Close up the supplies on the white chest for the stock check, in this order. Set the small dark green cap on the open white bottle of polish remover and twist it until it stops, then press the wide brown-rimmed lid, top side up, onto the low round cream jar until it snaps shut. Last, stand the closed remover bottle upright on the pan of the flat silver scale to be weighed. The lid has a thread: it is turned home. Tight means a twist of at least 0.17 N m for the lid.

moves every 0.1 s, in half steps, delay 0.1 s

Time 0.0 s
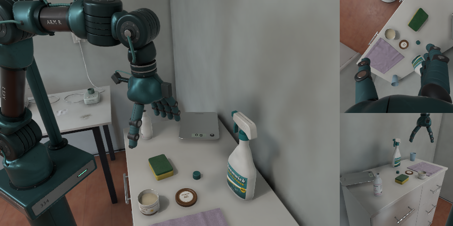C531 R479593388500600500554500584126t500424645i535574647m512574647r488574647l465574647

hold
R508508506500496500500t500503500i500496500m500496500r500496500l500496500
R520520515500492500500t500507500i500493500m500493500r500493500l500493500
R533542527500482500500t500510500i500490500m500490500r500490500l500490500
R547564538500472500500t500510500i500490500m500490500r500490500l500490500
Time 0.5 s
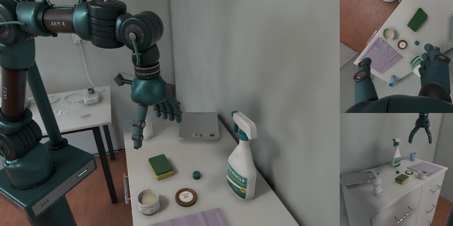C531 R481595390500600500551500586124t500427645i535570647m512570647r488570647l465570647

R554582546500464500500t500509499i500490499m500490499r500490499l500490499
R556590546500460500500t500508499i500489499m500489499r500489499l500489499
R558596546500456500500t500507500i500489500m500489500r500489500l500489500
R556598546500454498500t500506499i500495500m500495500r500495500l500495500
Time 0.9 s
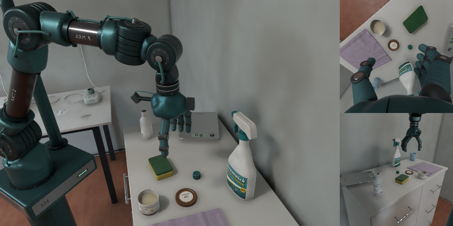C531 R493613399499600500526500597098t500438645i535555646m512555646r488555646l465555646

R555598544500454498500t500507499i500494500m500494500r500494500l500494500
R553600542500454498500t500508499i500495500m500495500r500495500l500495500
R549600540500458500500t500507500i500499500m500499500r500499500l500499500
R541596533500466500500t500507500i500496500m500496500r500496500l500496500
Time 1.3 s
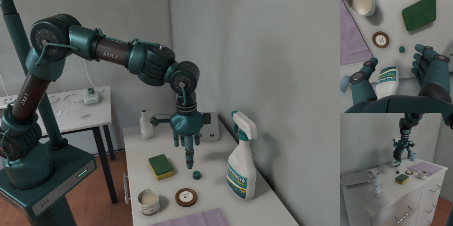C531 R504633408500600500493500600085t500445644i535548646m512548646r488548646l465548646

R529582525500476498500t500499500i500499500m500499500r500499500l500499500
R518562515500486498500t500502500
R508534508t500503500i500498500m500498500r500498500l500498500
R504516502t500516499i500494500m500494500r500494500l500494500
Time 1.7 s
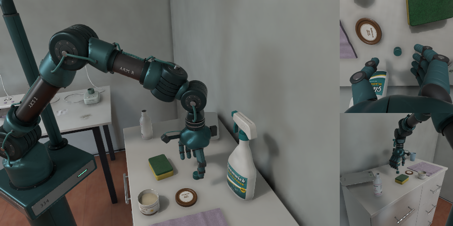C531 R510649413500600500478500598081t500447645i535547646m512547646r488547646l465547646

R500504500t500502500i500500501m500500501r500500501l500500501
Rt500501500i500501500m500501500r500501500l500501500
Ri500503500m500503500r500503500l500503500
hold
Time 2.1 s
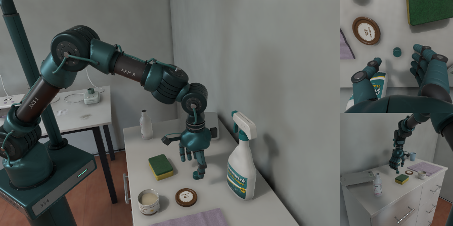C531 R510650413500600500478500598075t500452645i535546647m512546647r488546647l465546647

hold
R500516500t500502500i500498500m500498500r500498500l500498500
R500532500t500505500i500494500m500494500r500494500l500494500
R500544500t500509500i500491500m500491500r500491500l500491500
R500540500t500511500i500489500m500489500r500489500l500489500
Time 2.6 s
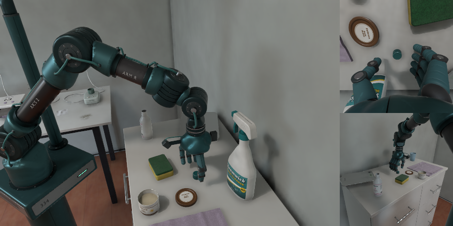C531 R510654413500600500478500598071t500454645i535543647m512543647r488543647l465543647

R500534500t500511500i500488500m500488500r500488500l500488500
R500524500t500511500i500488500m500488500r500488500l500488500
R500512500t500512500i500488500m500488500r500488500l500488500
Rt500512500i500495500m500495500r500495500l500495500
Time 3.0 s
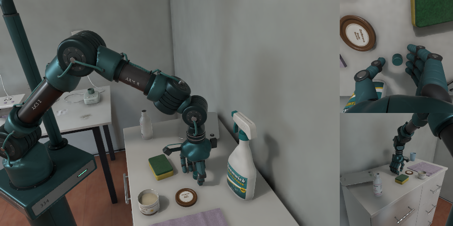C531 R510660413500600500478500598051t500463645i535532647m512532647r488532647l465532647

Rt500506500i500495500m500495500r500495500l500495500
Rt500506500i500496500m500496500r500496500l500496500
R500500500t500504499i500498500m500498500r500498500l500498500
Rt500514496i500494499m500494499r500494499l500494499
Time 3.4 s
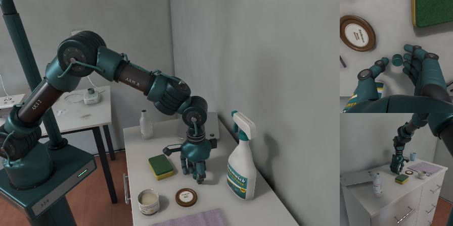C531 R510661413500600500478500598033t500472645i535524647m512524647r488524647l465524647

Rt500502500i500499500m500499500r500499500l500499500
Rt500509498i500496499m500496499r500496499l500496499
Rt500499501i500499500m500499500r500499500l500499500
Rt500502501i500496500m500496500r500496500l500496500
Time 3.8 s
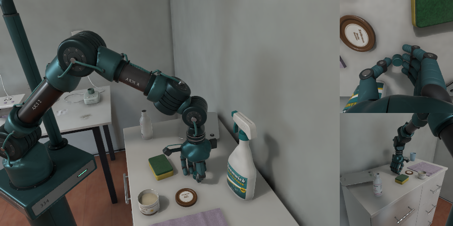C531 R510661413500600500478500598024t500479643i535521646m512521646r488521646l465521646

Rt500503501i500496500m500496500r500496500l500496500
Ri500496500m500496500r500496500l500496500
Rt500505499i500499500m500499500r500499500l500499500
Rt500516493i500496498m500494498r500494498l500496498
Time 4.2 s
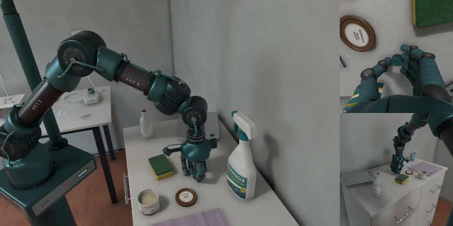C531 R510661413500600500478500598021t500479645i535517646m512518647r488519647l465517646

Rt500526487i500492497m500490496r500490496l500492497
R500498502t500526486i500491496m500488495r500488495l500491496
R498480504500494500500t500524488i500492498m500485495r500485495l500492498
R492460510500488500500t500521490m500482494r500481494
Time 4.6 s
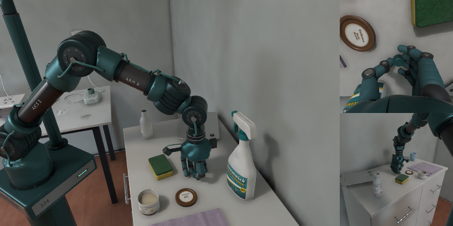C531 R510660413500600500478500598017t500486642i535510643m512521647r488522647l465510643

R477438529500476500500m500481494
R462428551500464500500t500518491r500480493
R450426568500452500500t500516492i500501500l500501500
R439434578500446502500t500514494m500482494r500481494
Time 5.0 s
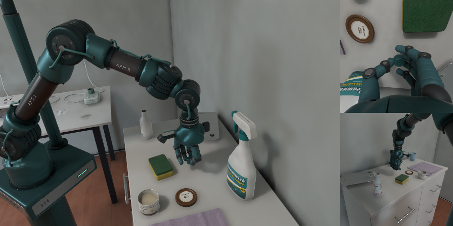C531 R504647421501600500459501591017t500487642i535506643m512521647r488522647l465506643

R435440584500442502500t500513495i500502501m500483494r500482494l500502501
R433444586502440502500t500512495i500502501l500502501
R431448590502438502500i500502501m500484495r500484494l500502501
R433454588500438500500t500512495m500485495
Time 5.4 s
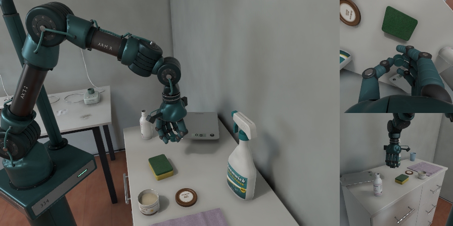C531 R491635438500600500425500566017t500485643i535508644m512521647r488521647l465508644

R431456592500438500500t500511496i500502501m500486496r500486495l500502501
R431458592500438502500m500487496
R431460592500442502500
R431464592502446502500m500488496r500487496
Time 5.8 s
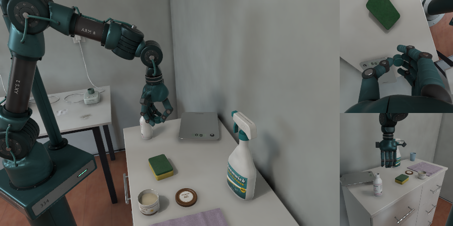C531 R476626456500600499404501528018t500484643i535510644m512520647r488520647l465510644

R431470588502452502500t500511496i500501500r500488496l500501500
R437474582500460500500m500489496
R452484564500476500500t500510496i500501500l500501500
R467494543i500501500l500501500
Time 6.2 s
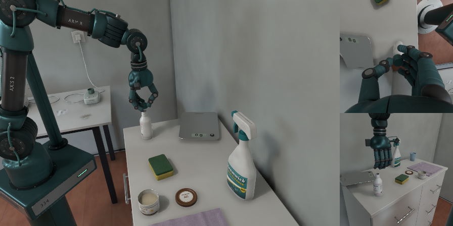C531 R463620474501600499400501496018t500484644i535511644m512519647r488520647l465511644

R483500521
R494500510
Rt500512495m500489496
Rt500513495i500499500r500488496l500499500
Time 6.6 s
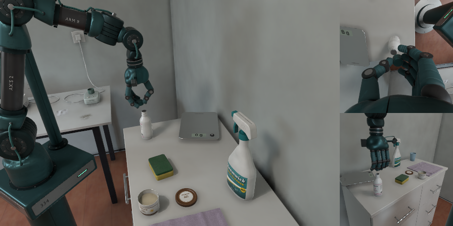C531 R459620478500600500400500495018t500483644i535511644m512519647r488520647l465511644

Rt500515494i500498500m500487496r500487496l500498500
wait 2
R510512496t500513495m500488496
R518524495t500512496i500501500l500501500
R518530497t500511496r500488496
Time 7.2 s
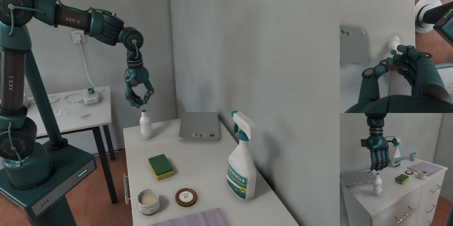C531 R460620478500600500400500495018t500483644i535509644m512519647r488520647l465509644

R508526498t500510496m500489496
R502524500i500501500
R500522500t500510496r500489496l500501500
R500522500
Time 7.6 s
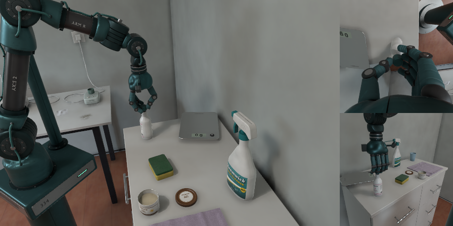C531 R462626477500600500400500495018t500483644i535510645m512519647r488519647l465510645

R502522500
R502520500t500513495i500499500l500499500
R500516500t500517493i500498499m500488496r500487496l500498499
R500512500500508500500t500525488i500494498m500484495r500484495l500494498
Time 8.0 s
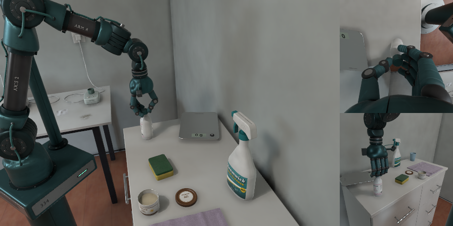C531 R463631478500600500400500495018t500482644i535511645m512518646r488519646l465511645

R500514498500518500500t500526487
R500516498500536500500t500526487m500484494r500483494
R500516498500554500500
R500516496500578500500t500526486m500486496r500485496
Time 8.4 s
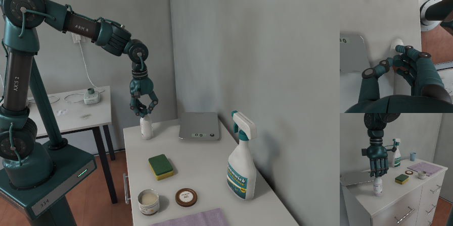C531 R463631477500600500400500503017t500484643i535506643m512518646r488519646l465506643

R498516496500598500500
R496516496500610500500
R494516496500612500500
R494516496498612500500
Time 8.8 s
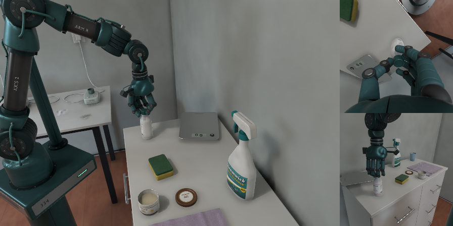C531 R463631477500600500418500558017t500485643i535505643m512520646r488520647l465505643

R494516498498610500500
R494516500498610500500
R492516500498612500500
R492516500498614502500
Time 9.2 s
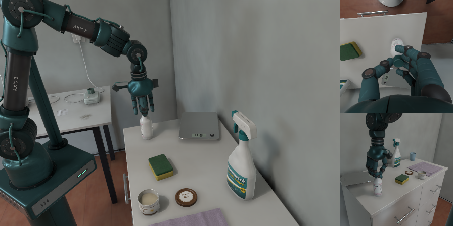C531 R462631476500600501492499600017t500485642i535505643m512520646r488521647l465505643

R494516502500612502500
R494516502500612502500
R494516504498612502500
R496516504498612502500
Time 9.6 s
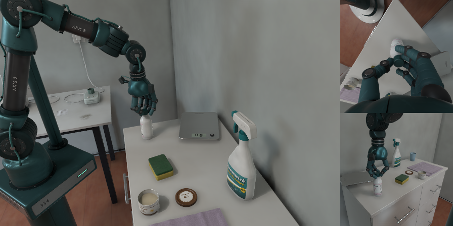C531 R461631477501600501565498576016t500485642i535505643m512520647r488521647l465505643

R498516504498612502500
R498516504500610504500
R498518504500612504500
R500518504500612504500
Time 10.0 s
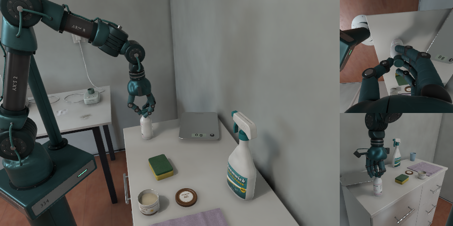C531 R461632478501600501600499507016t500486642i535505643m512520647r488521647l465505643

R500518504500612504500
R502518504500612504500
R502518502500610502500
R502518502500612502500
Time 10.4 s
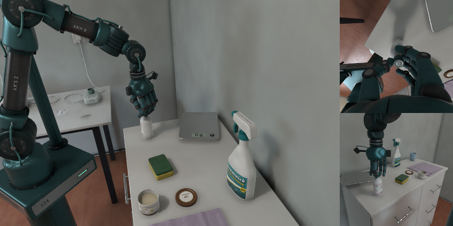C531 R461632479501600500576499435016t500486642i535505643m512520647r488521647l465505643

R502516502502608502500
R502516500502592502500
R502516500502570502500
R500516500502540502500
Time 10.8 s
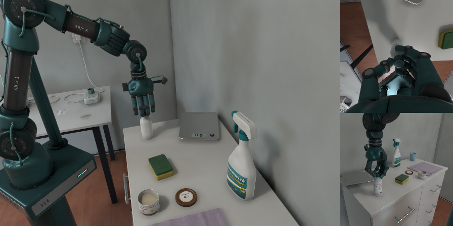C531 R462632479501600499513499401016t500486642i535505643m512520647r488522647l465505643

R498516500502516502500
hold
hold
R498520500502524502500
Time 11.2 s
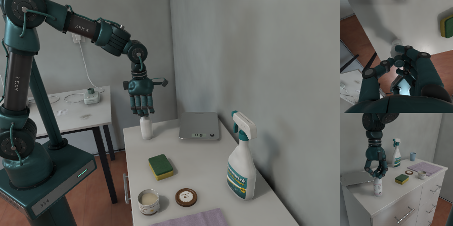C531 R462632479501600499495499400016t500486642i535505643m512520647r488522647l465505643

R500522498502546502500
R500522498502558502500
R500522498502556500500
R498520500502538500500
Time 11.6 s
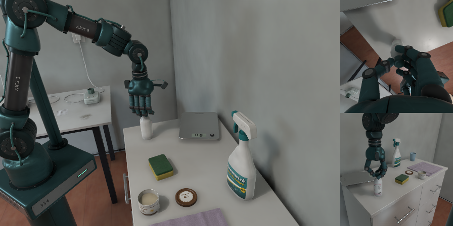C531 R462632479500600499475499403016t500487642i535505643m512520647r488522647l465505643

hold
hold
R498520500
hold
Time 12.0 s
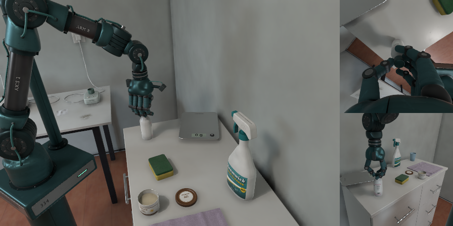C531 R463632479500600499455499411016t500487641i535505643m512521647r488522647l465505643

R498516500t500512495m500491498r500490498
R498512500t500499500m500499500r500499500
R498506500i500501500m500501500r500501500l500501500
R498502500t500499500
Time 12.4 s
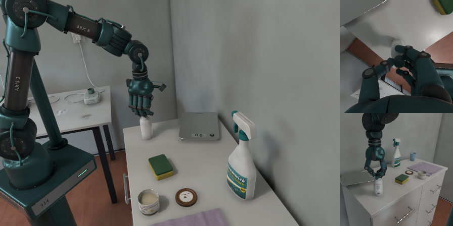C531 R463632479500600499455499411018t500487642i535505643m512522647r488523647l465505643

R498500500i500502500l500502500
R498498500t500499500i500502500m500501500r500501500l500502500
Rt500495501i500506501m500504500r500504500l500506501
R500498500t500487501i500516502m500508499r500508499l500516502
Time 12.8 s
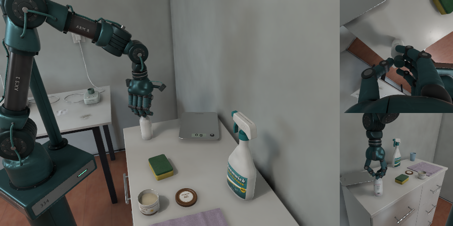C531 R462632479500600499455500411021t500485642i535507643m512523647r488525647l465507643

R500486500t500493501i500510502m500503499r500502499l500510502
R500468500t500492501i500512502m500503499r500502499l500511502
R509458482500504500500t500491501i500511502m500504500r500503500l500510502
R522462449500512500500t500488502i500513502m500507501r500507500l500513502
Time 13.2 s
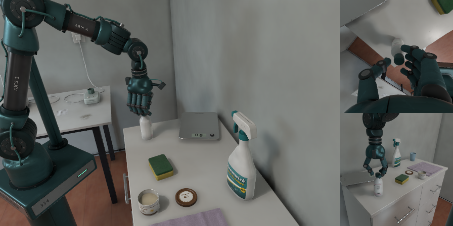C531 R462630479500600500455500411033t500478643i535518645m512528646r488530647l465518645

R535478417500518500500t500486501i500514501m500510500r500510500l500514501
R543500397500522502500t500486501i500514500m500511500r500511500l500514500
R546518391500524502500t500486500i500513500m500512500r500512500l500513500
R546526389500526500500t500486500i500513500m500512500r500512500l500513500
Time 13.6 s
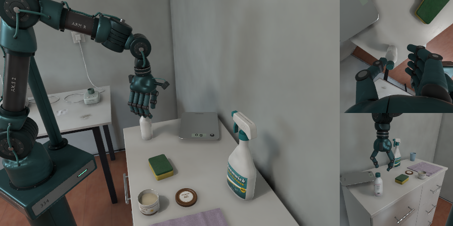C531 R467624467500600500447500415051t500467644i535532646m512536647r488536647l465531647

R546526393498528500500t500485500i500512500m500512500r500512500l500513500
R546530391498528500500t500485500i500512500m500512500r500512500l500513500
R546532393498528500500i500509500m500508500
R544534393498530500500m500504500r500504500
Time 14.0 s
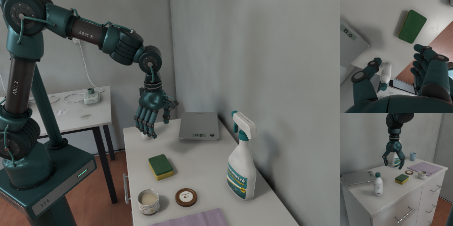C531 R478630442499600500430499428082t500451645i535548647m512551647r488552647l465549647

R546536393498530500500m500500499r500500499
R544538395498528500500m500499500r500498500
R546538393498526500500
R544540395498526500500r500499500
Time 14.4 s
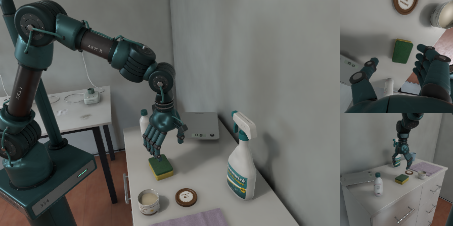C531 R487637420498600500417498444091t500445644i535553647m512554646r488555647l465553647

R543542397498524500500
R539542405498520498500
R533536423500514498500
R522528445
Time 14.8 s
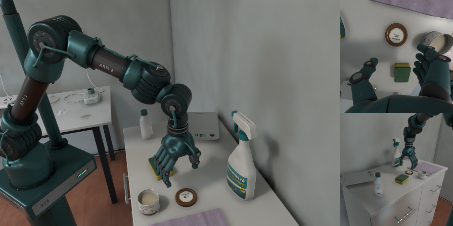C531 R496645399498600499409498459091t500444644i535553647m512554647r488554647l465553647

R513520468
R506510486498500500500
hold
hold
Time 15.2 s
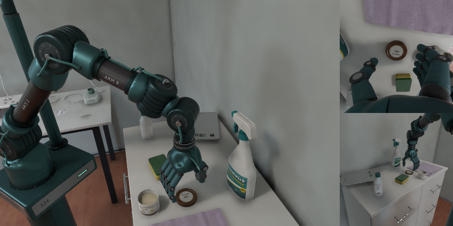C531 R500650391498600500408498462091t500444644i535553647m512554647r488554647l465554647

R500500500
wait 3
R500516500t500501500
R500532502t500504500i500498500m500499500r500498500l500498500
R500546502t500501500i500499500r500499500
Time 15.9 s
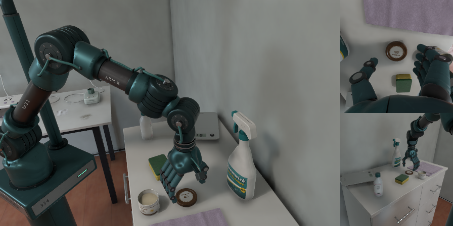C531 R500651391498600499408498462091t500444644i535553647m512554647r488554647l465554647

R500544500t500504500i500495500m500496500r500495500l500495500
R500538500i500495500m500495500r500495500l500495500
R498526500i500495500r500495500
R500514500t500503500m500496500r500497500
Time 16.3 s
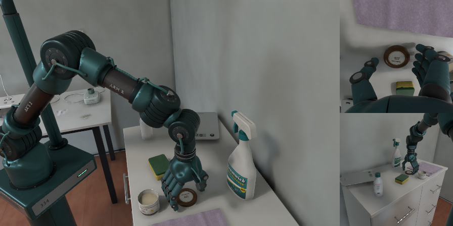C531 R500660391498600499408498462086t500447644i535550647m512551647r488550647l465550647

Rm500497500
Rt500503500i500497500m500495500r500496500l500496500
Rt500504500
Rt500505500l500497500
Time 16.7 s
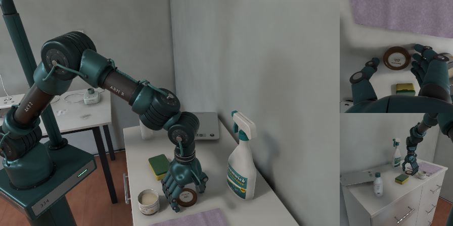C531 R500661391499600499408499461080t500448644i535547647m512547647r488547647l465547647

Rm500499500r500499500
Rt500508500i500497500m500497500r500498500l500498500
Rt500511500i500496500m500496500r500496500l500497500
Ri500496500l500496500
Rt500510500i500496500m500496500r500496500l500496500
R498502500t500509500i500496500m500495500r500496500l500495500
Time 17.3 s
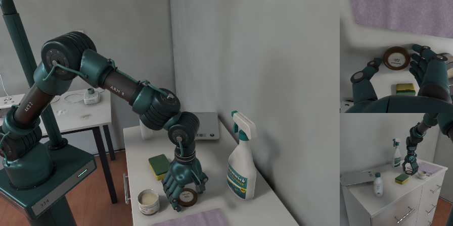C531 R500661391499600499408499462072t500453644i535543647m512543647r488543647l465543646

Rt500509500i500495500m500495500r500495500
R498492500t500509500m500495500r500494500l500496500
R498474500i500496500m500495500l500497500
R490452500500500500500t500509500m500494500r500494500l500497500
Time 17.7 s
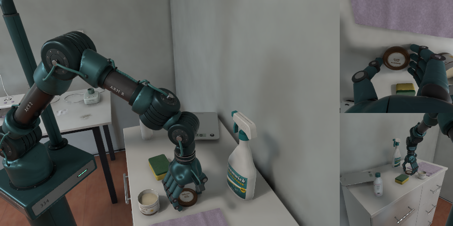C531 R500661391499600499408499462066t500457644i535538647m512541647r488541647l465538647

R472432499t500509499m500493499r500493499
R446428496i500498500l500498500
R424436495500500498500
R410454493
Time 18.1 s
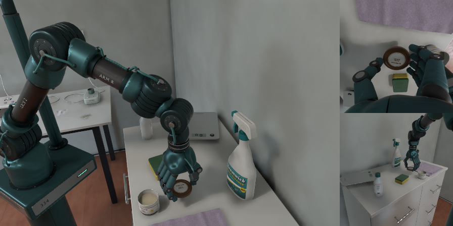C531 R494649391499600499408499462065t500458645i535535647m512541647r488541647l465535647

R408474495
R420492495502500500500
R444506498
R468510497
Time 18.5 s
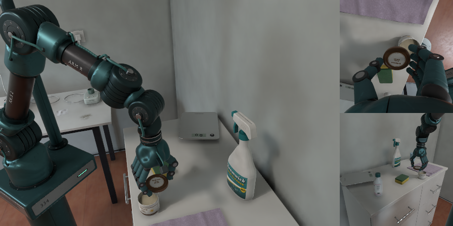C531 R476642390500600500408500462064t500458644i535534647m512541646r488541646l465535647

R486506500
R494502500
hold
hold
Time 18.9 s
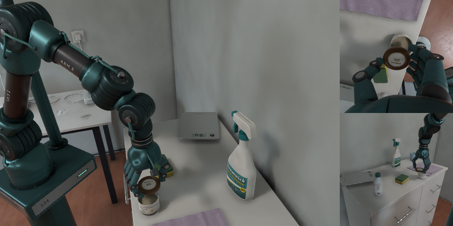C531 R472644389500600500408500462064t500458644i535534647m512541646r488541646l465535647

hold
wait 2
R499504482
R495510466
R495518466
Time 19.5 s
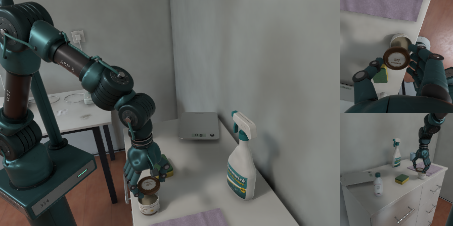C531 R472644388500600500408500462064t500458644i535534647m512541646r488541646l465535647

R497520478
R498520490
R498516496
R500518500
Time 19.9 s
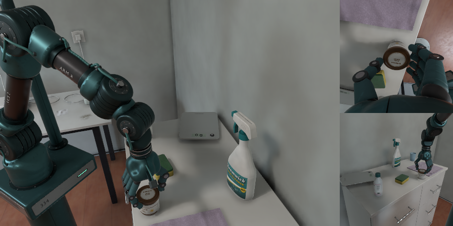C531 R471647383500600500408500462064t500458644i535534647m512541646r488541646l465535647

R500516500
R500514500
R500510500
hold
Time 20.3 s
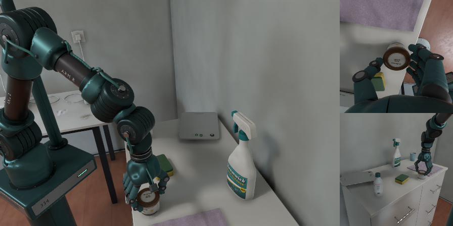C531 R471650383500600500408500462065t500458644i535534647m512541646r488541646l465535647

R500508500
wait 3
Rt500517498i500497500m500490500r500489500l500496500
Rt500528494i500492499m500486499r500485499l500492499
R502506502t500533491i500490498m500483498r500483498l500490498
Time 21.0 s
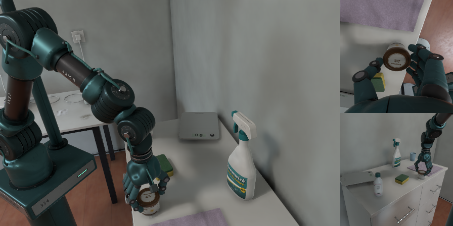C531 R471651383500600500408500462064t500459644i535533647m512541646r488541646l465533647

Rt500533491i500491498m500481498r500480498l500491498
R500508500t500533490i500493498m500478497r500478497l500493498
R500512500t500532491i500494499r500477497
R500516500m500477497l500495499
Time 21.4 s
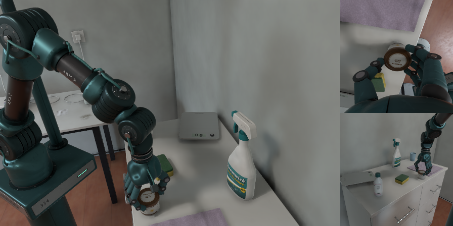C531 R471651383500600500408500462063t500461644i535527645m512542646r488542646l465527645

R500518500
R500520500t500532491m500480498r500479498
R500520500
R500516500
R500506500
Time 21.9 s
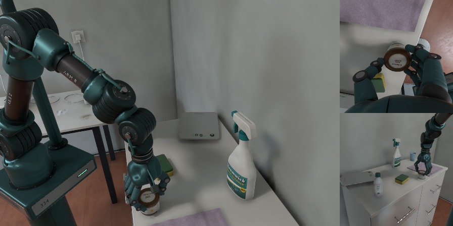C531 R471651383500600500408500462063t500461644i535527645m512542646r488542646l465527645

R500498500
R500494500
R500492500
R500492500
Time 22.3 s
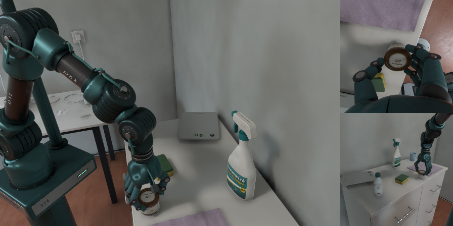C531 R471651383500600500408500462063t500462644i535527646m512543647r488543647l465528645

hold
hold
hold
R500502500
R500506500t500525494i500496499m500484498r500484498l500496499
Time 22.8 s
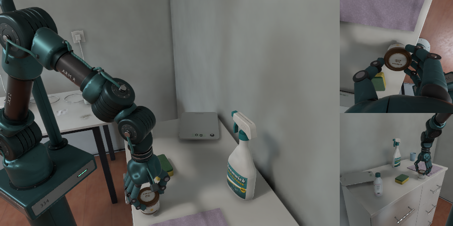C531 R471650383500600500408500462063t500462644i535527646m512543647r488543647l465528645

Rt500508499i500499500m500495500r500494500l500499500
Rt500499500i500501500m500501500r500501500l500501500
hold
R500500500i500501500m500501500r500501500l500501500
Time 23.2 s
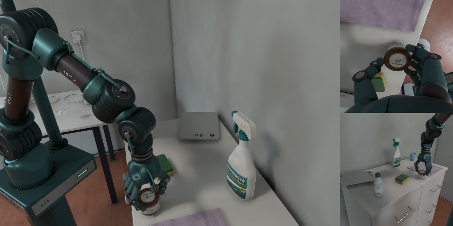C531 R471651383500600500408500462066t500460644i535528646m512544647r488544647l465529646

Rt500499500i500501500m500501500r500501500l500501500
Rt500498500i500503500m500503500r500503500l500503500
Rt500494500i500510500m500507500r500507500l500510500
Rt500489500i500517500m500509500r500509500l500517500
Rt500492501i500516501m500506500r500506500l500516501
Rm500502500l500510501
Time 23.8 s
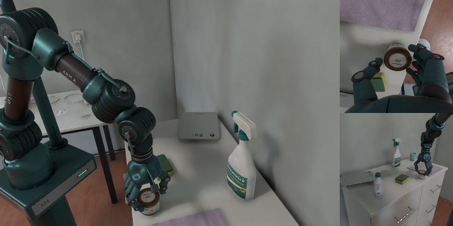C531 R471651383500600500408500462077t500455644i535537646m512550647r488550647l465537646

Rt500498500r500499499
R500496500m500498500r500498500
R500478502m500497500r500497500
R498456512500498500500t500502500i500499500m500499500r500499500l500499500
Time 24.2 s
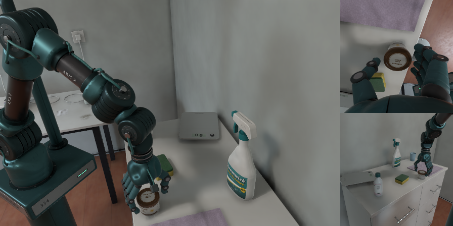C531 R471651383500600500408500462083t500451644i535547647m512552647r488552647l465547647

R494442546500496500500t500505500i500495500m500496500r500496500l500495500
R493440584500492500500t500509500i500492500m500494500r500493500l500492500
R490448610500490500500t500510500i500489500m500490500r500490500l500489500
R488454620500488500500i500489500m500489500r500488500l500489500
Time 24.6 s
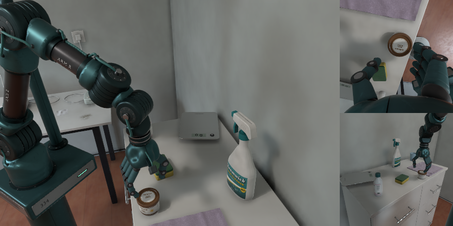C531 R471642390500600500408500460079t500452644i535545647m512550647r488549647l465545647

R488462624500488502500t500506500i500495500m500488500r500488500l500495500
R490466626500486502500i500495500m500495500r500495500l500496500
R490470630502486500500t500504500m500495500r500495500
R488470630502486500500t500501500i500499500m500499500r500499500l500499500
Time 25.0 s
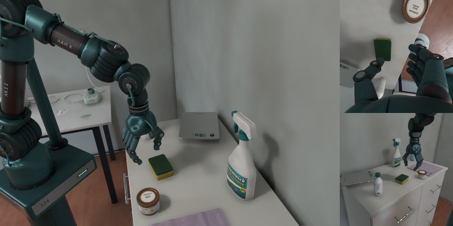C531 R468633414500600499412500452058t500460644i535535647m512537647r488536647l465535647

R488474630502488500500t500508499i500497499m500496499r500496499l500496499
R490476628502488500500t500501500i500499500m500499500r500499500l500499500
R490478628502488500500t500503500i500499500m500499500r500499500l500498500
R490480628502488500500i500501500m500499500l500501500
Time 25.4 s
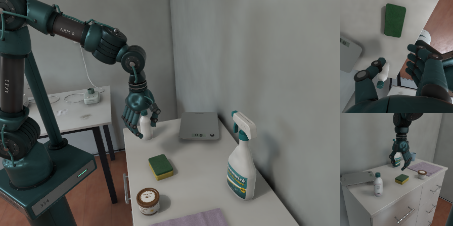C531 R465626444500600499417500444051t500464644i535532647m512534646r488533646l465532646

R488484626502488502500
R488488616502490502500
R493494590m500499500
R494500562500498500500
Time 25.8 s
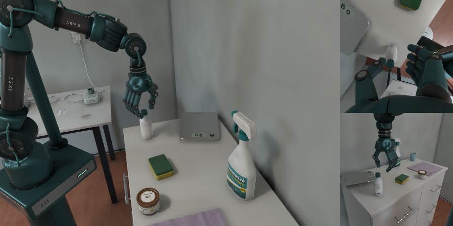C531 R463623466500600500422500438050t500465644i535533647m512534646r488533647l465533647

R499504532
R500502512
R500500502
hold
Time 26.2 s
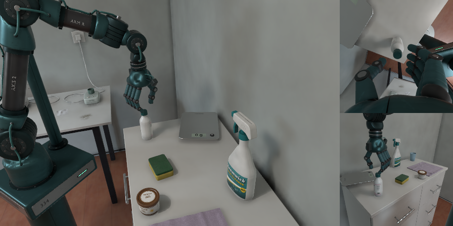C531 R462623478500600499423499436050t500465644i535533647m512533646r488533647l465533646

hold
hold
hold
R500522498t500503500i500496500m500497500r500497500l500497500
R498542498t500505500i500495500m500494500r500493500l500495500
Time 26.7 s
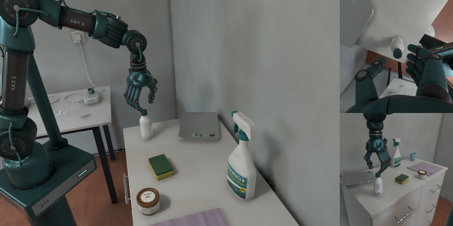C531 R462623478500600500423500436049t500465644i535533647m512533646r488533647l465533646

R498546498i500495500m500495500r500495500
R498534500t500506500i500494500m500495500r500494500l500494500
R500518500t500508500i500492500m500493500r500493500l500492500
Rt500510500i500490500m500491500r500491500l500490500
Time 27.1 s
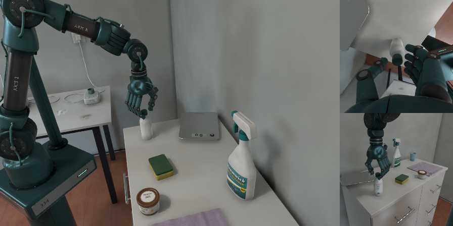C531 R462631478500600500423500436039t500470644i535527647m512527646r488527647l465527647

Rt500509500i500493500l500493500
Rt500504500i500499500m500499500r500499500l500499500
Rt500501500i500499500m500499500r500499500l500499500
Rt500503500i500496500m500497500r500496500l500496500
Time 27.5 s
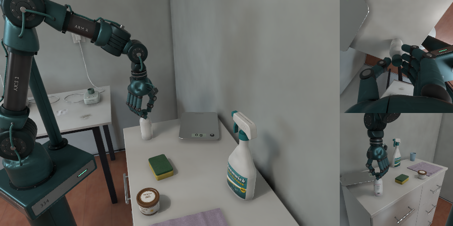C531 R462631478500600500423500436025t500477644i535520647m512521646r488520647l465520647

Rt500505500m500495500r500495500
hold
Rt500503499i500500499m500500499r500500499l500500499
Rt500506498i500499499m500499499r500498499l500500499
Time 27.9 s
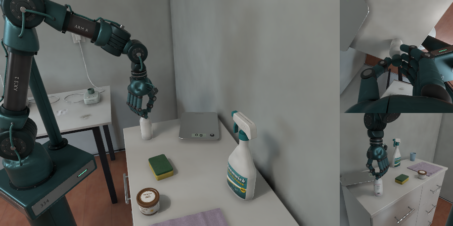C531 R462631478500600500423500436021t500479645i535516647m512518647r488518647l465516647

Rt500509496i500499499m500497498r500497498l500499499
R500498500t500508497m500496499
R500480500i500497500m500495499r500494499l500498500
R506460502t500507498m500494499l500498500
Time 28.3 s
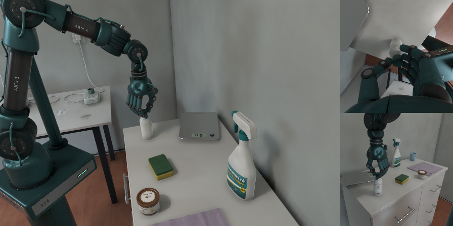C531 R462631478500600500423500436020t500481644i535515646m512520646r488519646l465516646

R538452511i500498500
R575458523r500493498
R601468529498500502500l500499500
R609474532
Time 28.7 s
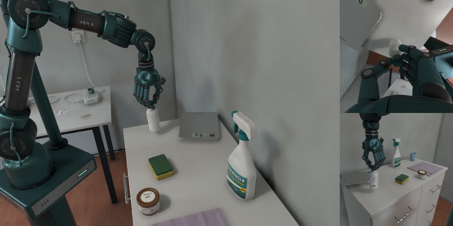C531 R472622481500600500423499436019t500481644i535513646m512519647r488519647l465514646

R615480536498500502500
R615484534498500502500
R613490534498500502500
R609494532500500502500
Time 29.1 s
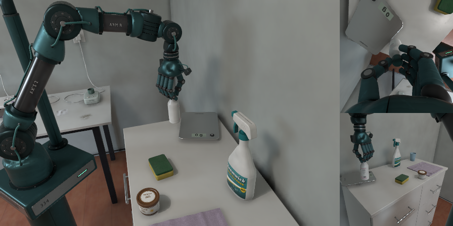C531 R492618487498600498423497436019t500481644i535513646m512519647r488518647l465514646

R585502527
R557506516500500500500
R544506513
R542506511
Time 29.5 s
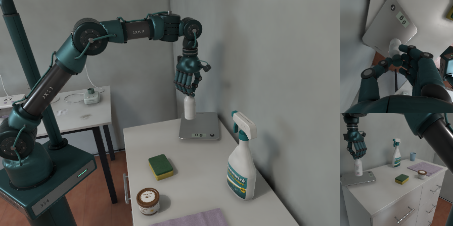C531 R511618492496600497423495436019t500481644i535513646m512519647r488518647l465514646

R540510511
R534520511
R524528509
R514522504
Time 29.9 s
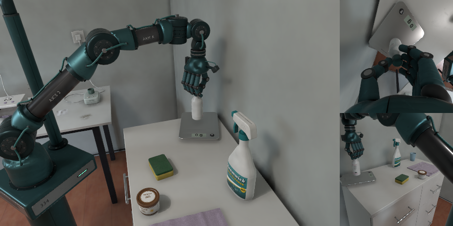C531 R519621495496600498423496436019t500481644i535513646m512519647r488518647l465514646

hold
hold
hold
hold
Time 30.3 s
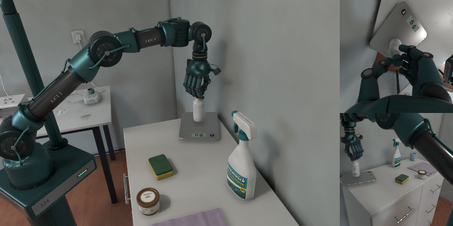C531 R520623495496600498423496436019t500481644i535513646m512519647r488518647l465514646

hold
hold
hold
R502506496498500500500
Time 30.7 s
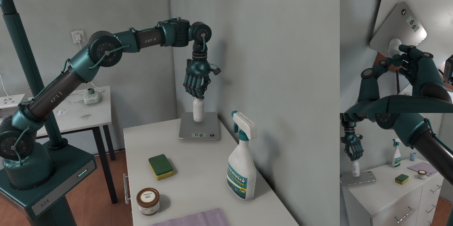C531 R520623495497600498423496436019t500481644i535513646m512519647r488518647l465514646

R498514496
R492518498
R492516500
R496512500
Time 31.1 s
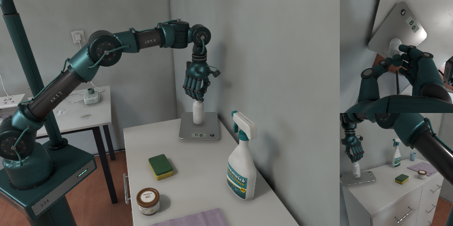C531 R519625495497600497423495436019t500481644i535513646m512519647r488518647l465514646

Ri500499500m500493498r500493498
hold
hold
Rt500506498m500495498r500494498
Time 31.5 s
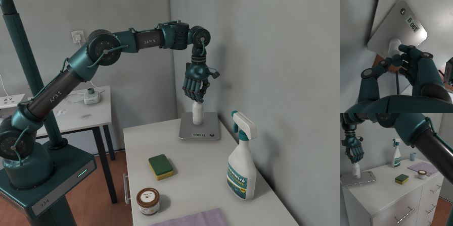C531 R519627495497600497423495436019t500481644i535513646m512519647r488518647l465514646

Rt500502499m500498499r500498499
Rt500499500i500501500m500501500r500501500
Rl500501500
Rt500499500i500502500m500501500r500501500l500502500
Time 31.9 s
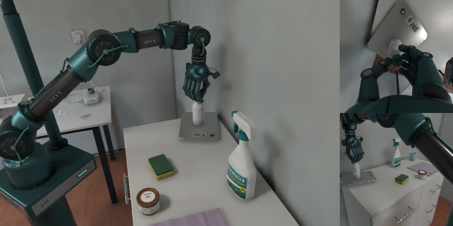C531 R519627495497600497423495436021t500480644i535513646m512520647r488519647l465514646

Rt500499500i500502500m500501500r500501500
Rt500497500i500504500m500503500r500503500l500504500
Rt500493500i500509500m500506500r500506500l500508500
Rt500493501i500509501m500505500r500505500l500508501
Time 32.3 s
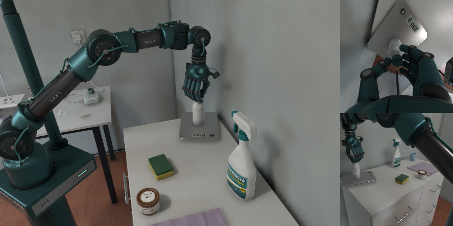C531 R519627495497600497423495436025t500479644i535515646m512522647r488521647l465516646

Ri500508501m500502500l500507501
Rt500497501
Rt500499500r500500499
R500498500t500499500
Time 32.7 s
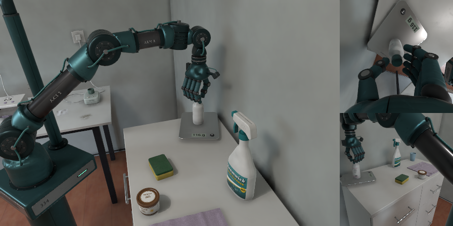C531 R519627495497600497423495436033t500473645i535524647m512525647r488525647l465524646

R502484500502500498500t500496500i500505500m500504500r500503500l500505500
R498466500504500494500t500492500i500508500m500507500r500507500l500508500
R480450493506500490500i500508500m500508500r500508500l500508500
R456442489506500490500
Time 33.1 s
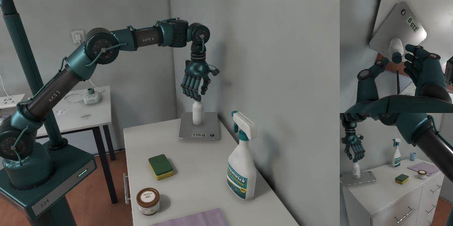C531 R518623495499600498423498436041t500470645i535529647m512529647r488529647l465529647

R439440482504500492500
R435446482
R445458484t500498500
R460472489
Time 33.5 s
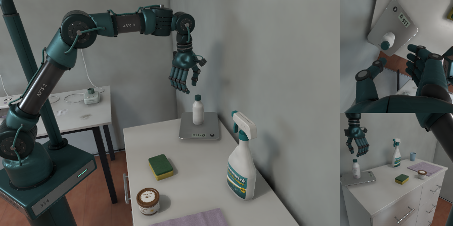C531 R507611491504600501423504436049t500466645i535533647m512533647r488533646l465533647

R480486493
R492494498
hold
R500500500
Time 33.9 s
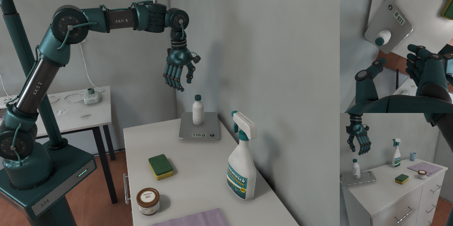C531 R503608490504600501423504436050t500465645i535533647m512533647r488533646l465533647

hold
hold
hold
hold
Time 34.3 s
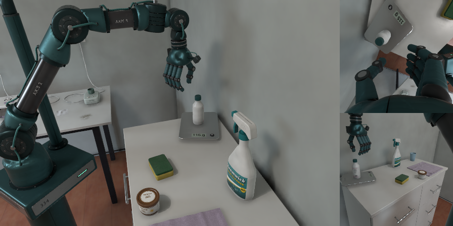C531 R503608490504600501423503436050t500465645i535533647m512533647r488533646l465533647

hold
hold
hold
hold
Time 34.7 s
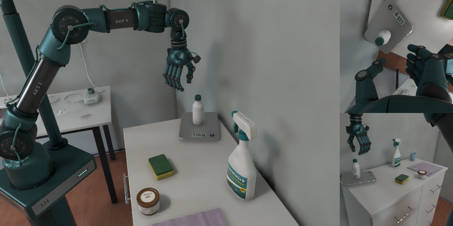C531 R503608490504600501423503436050t500465645i535533647m512533647r488533646l465533647

hold
hold
hold
hold
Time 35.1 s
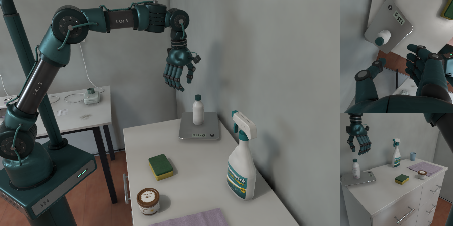C531 R503608490504600501423503436050t500465645i535533647m512533647r488533646l465533647

hold
hold
hold
hold
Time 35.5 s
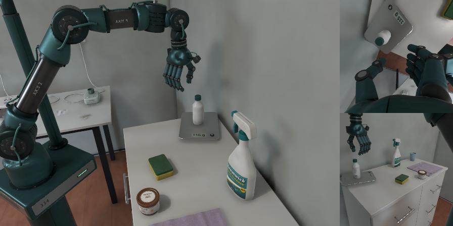C531 R503608490504600501423503436050t500465645i535533647m512533647r488533646l465533647

done
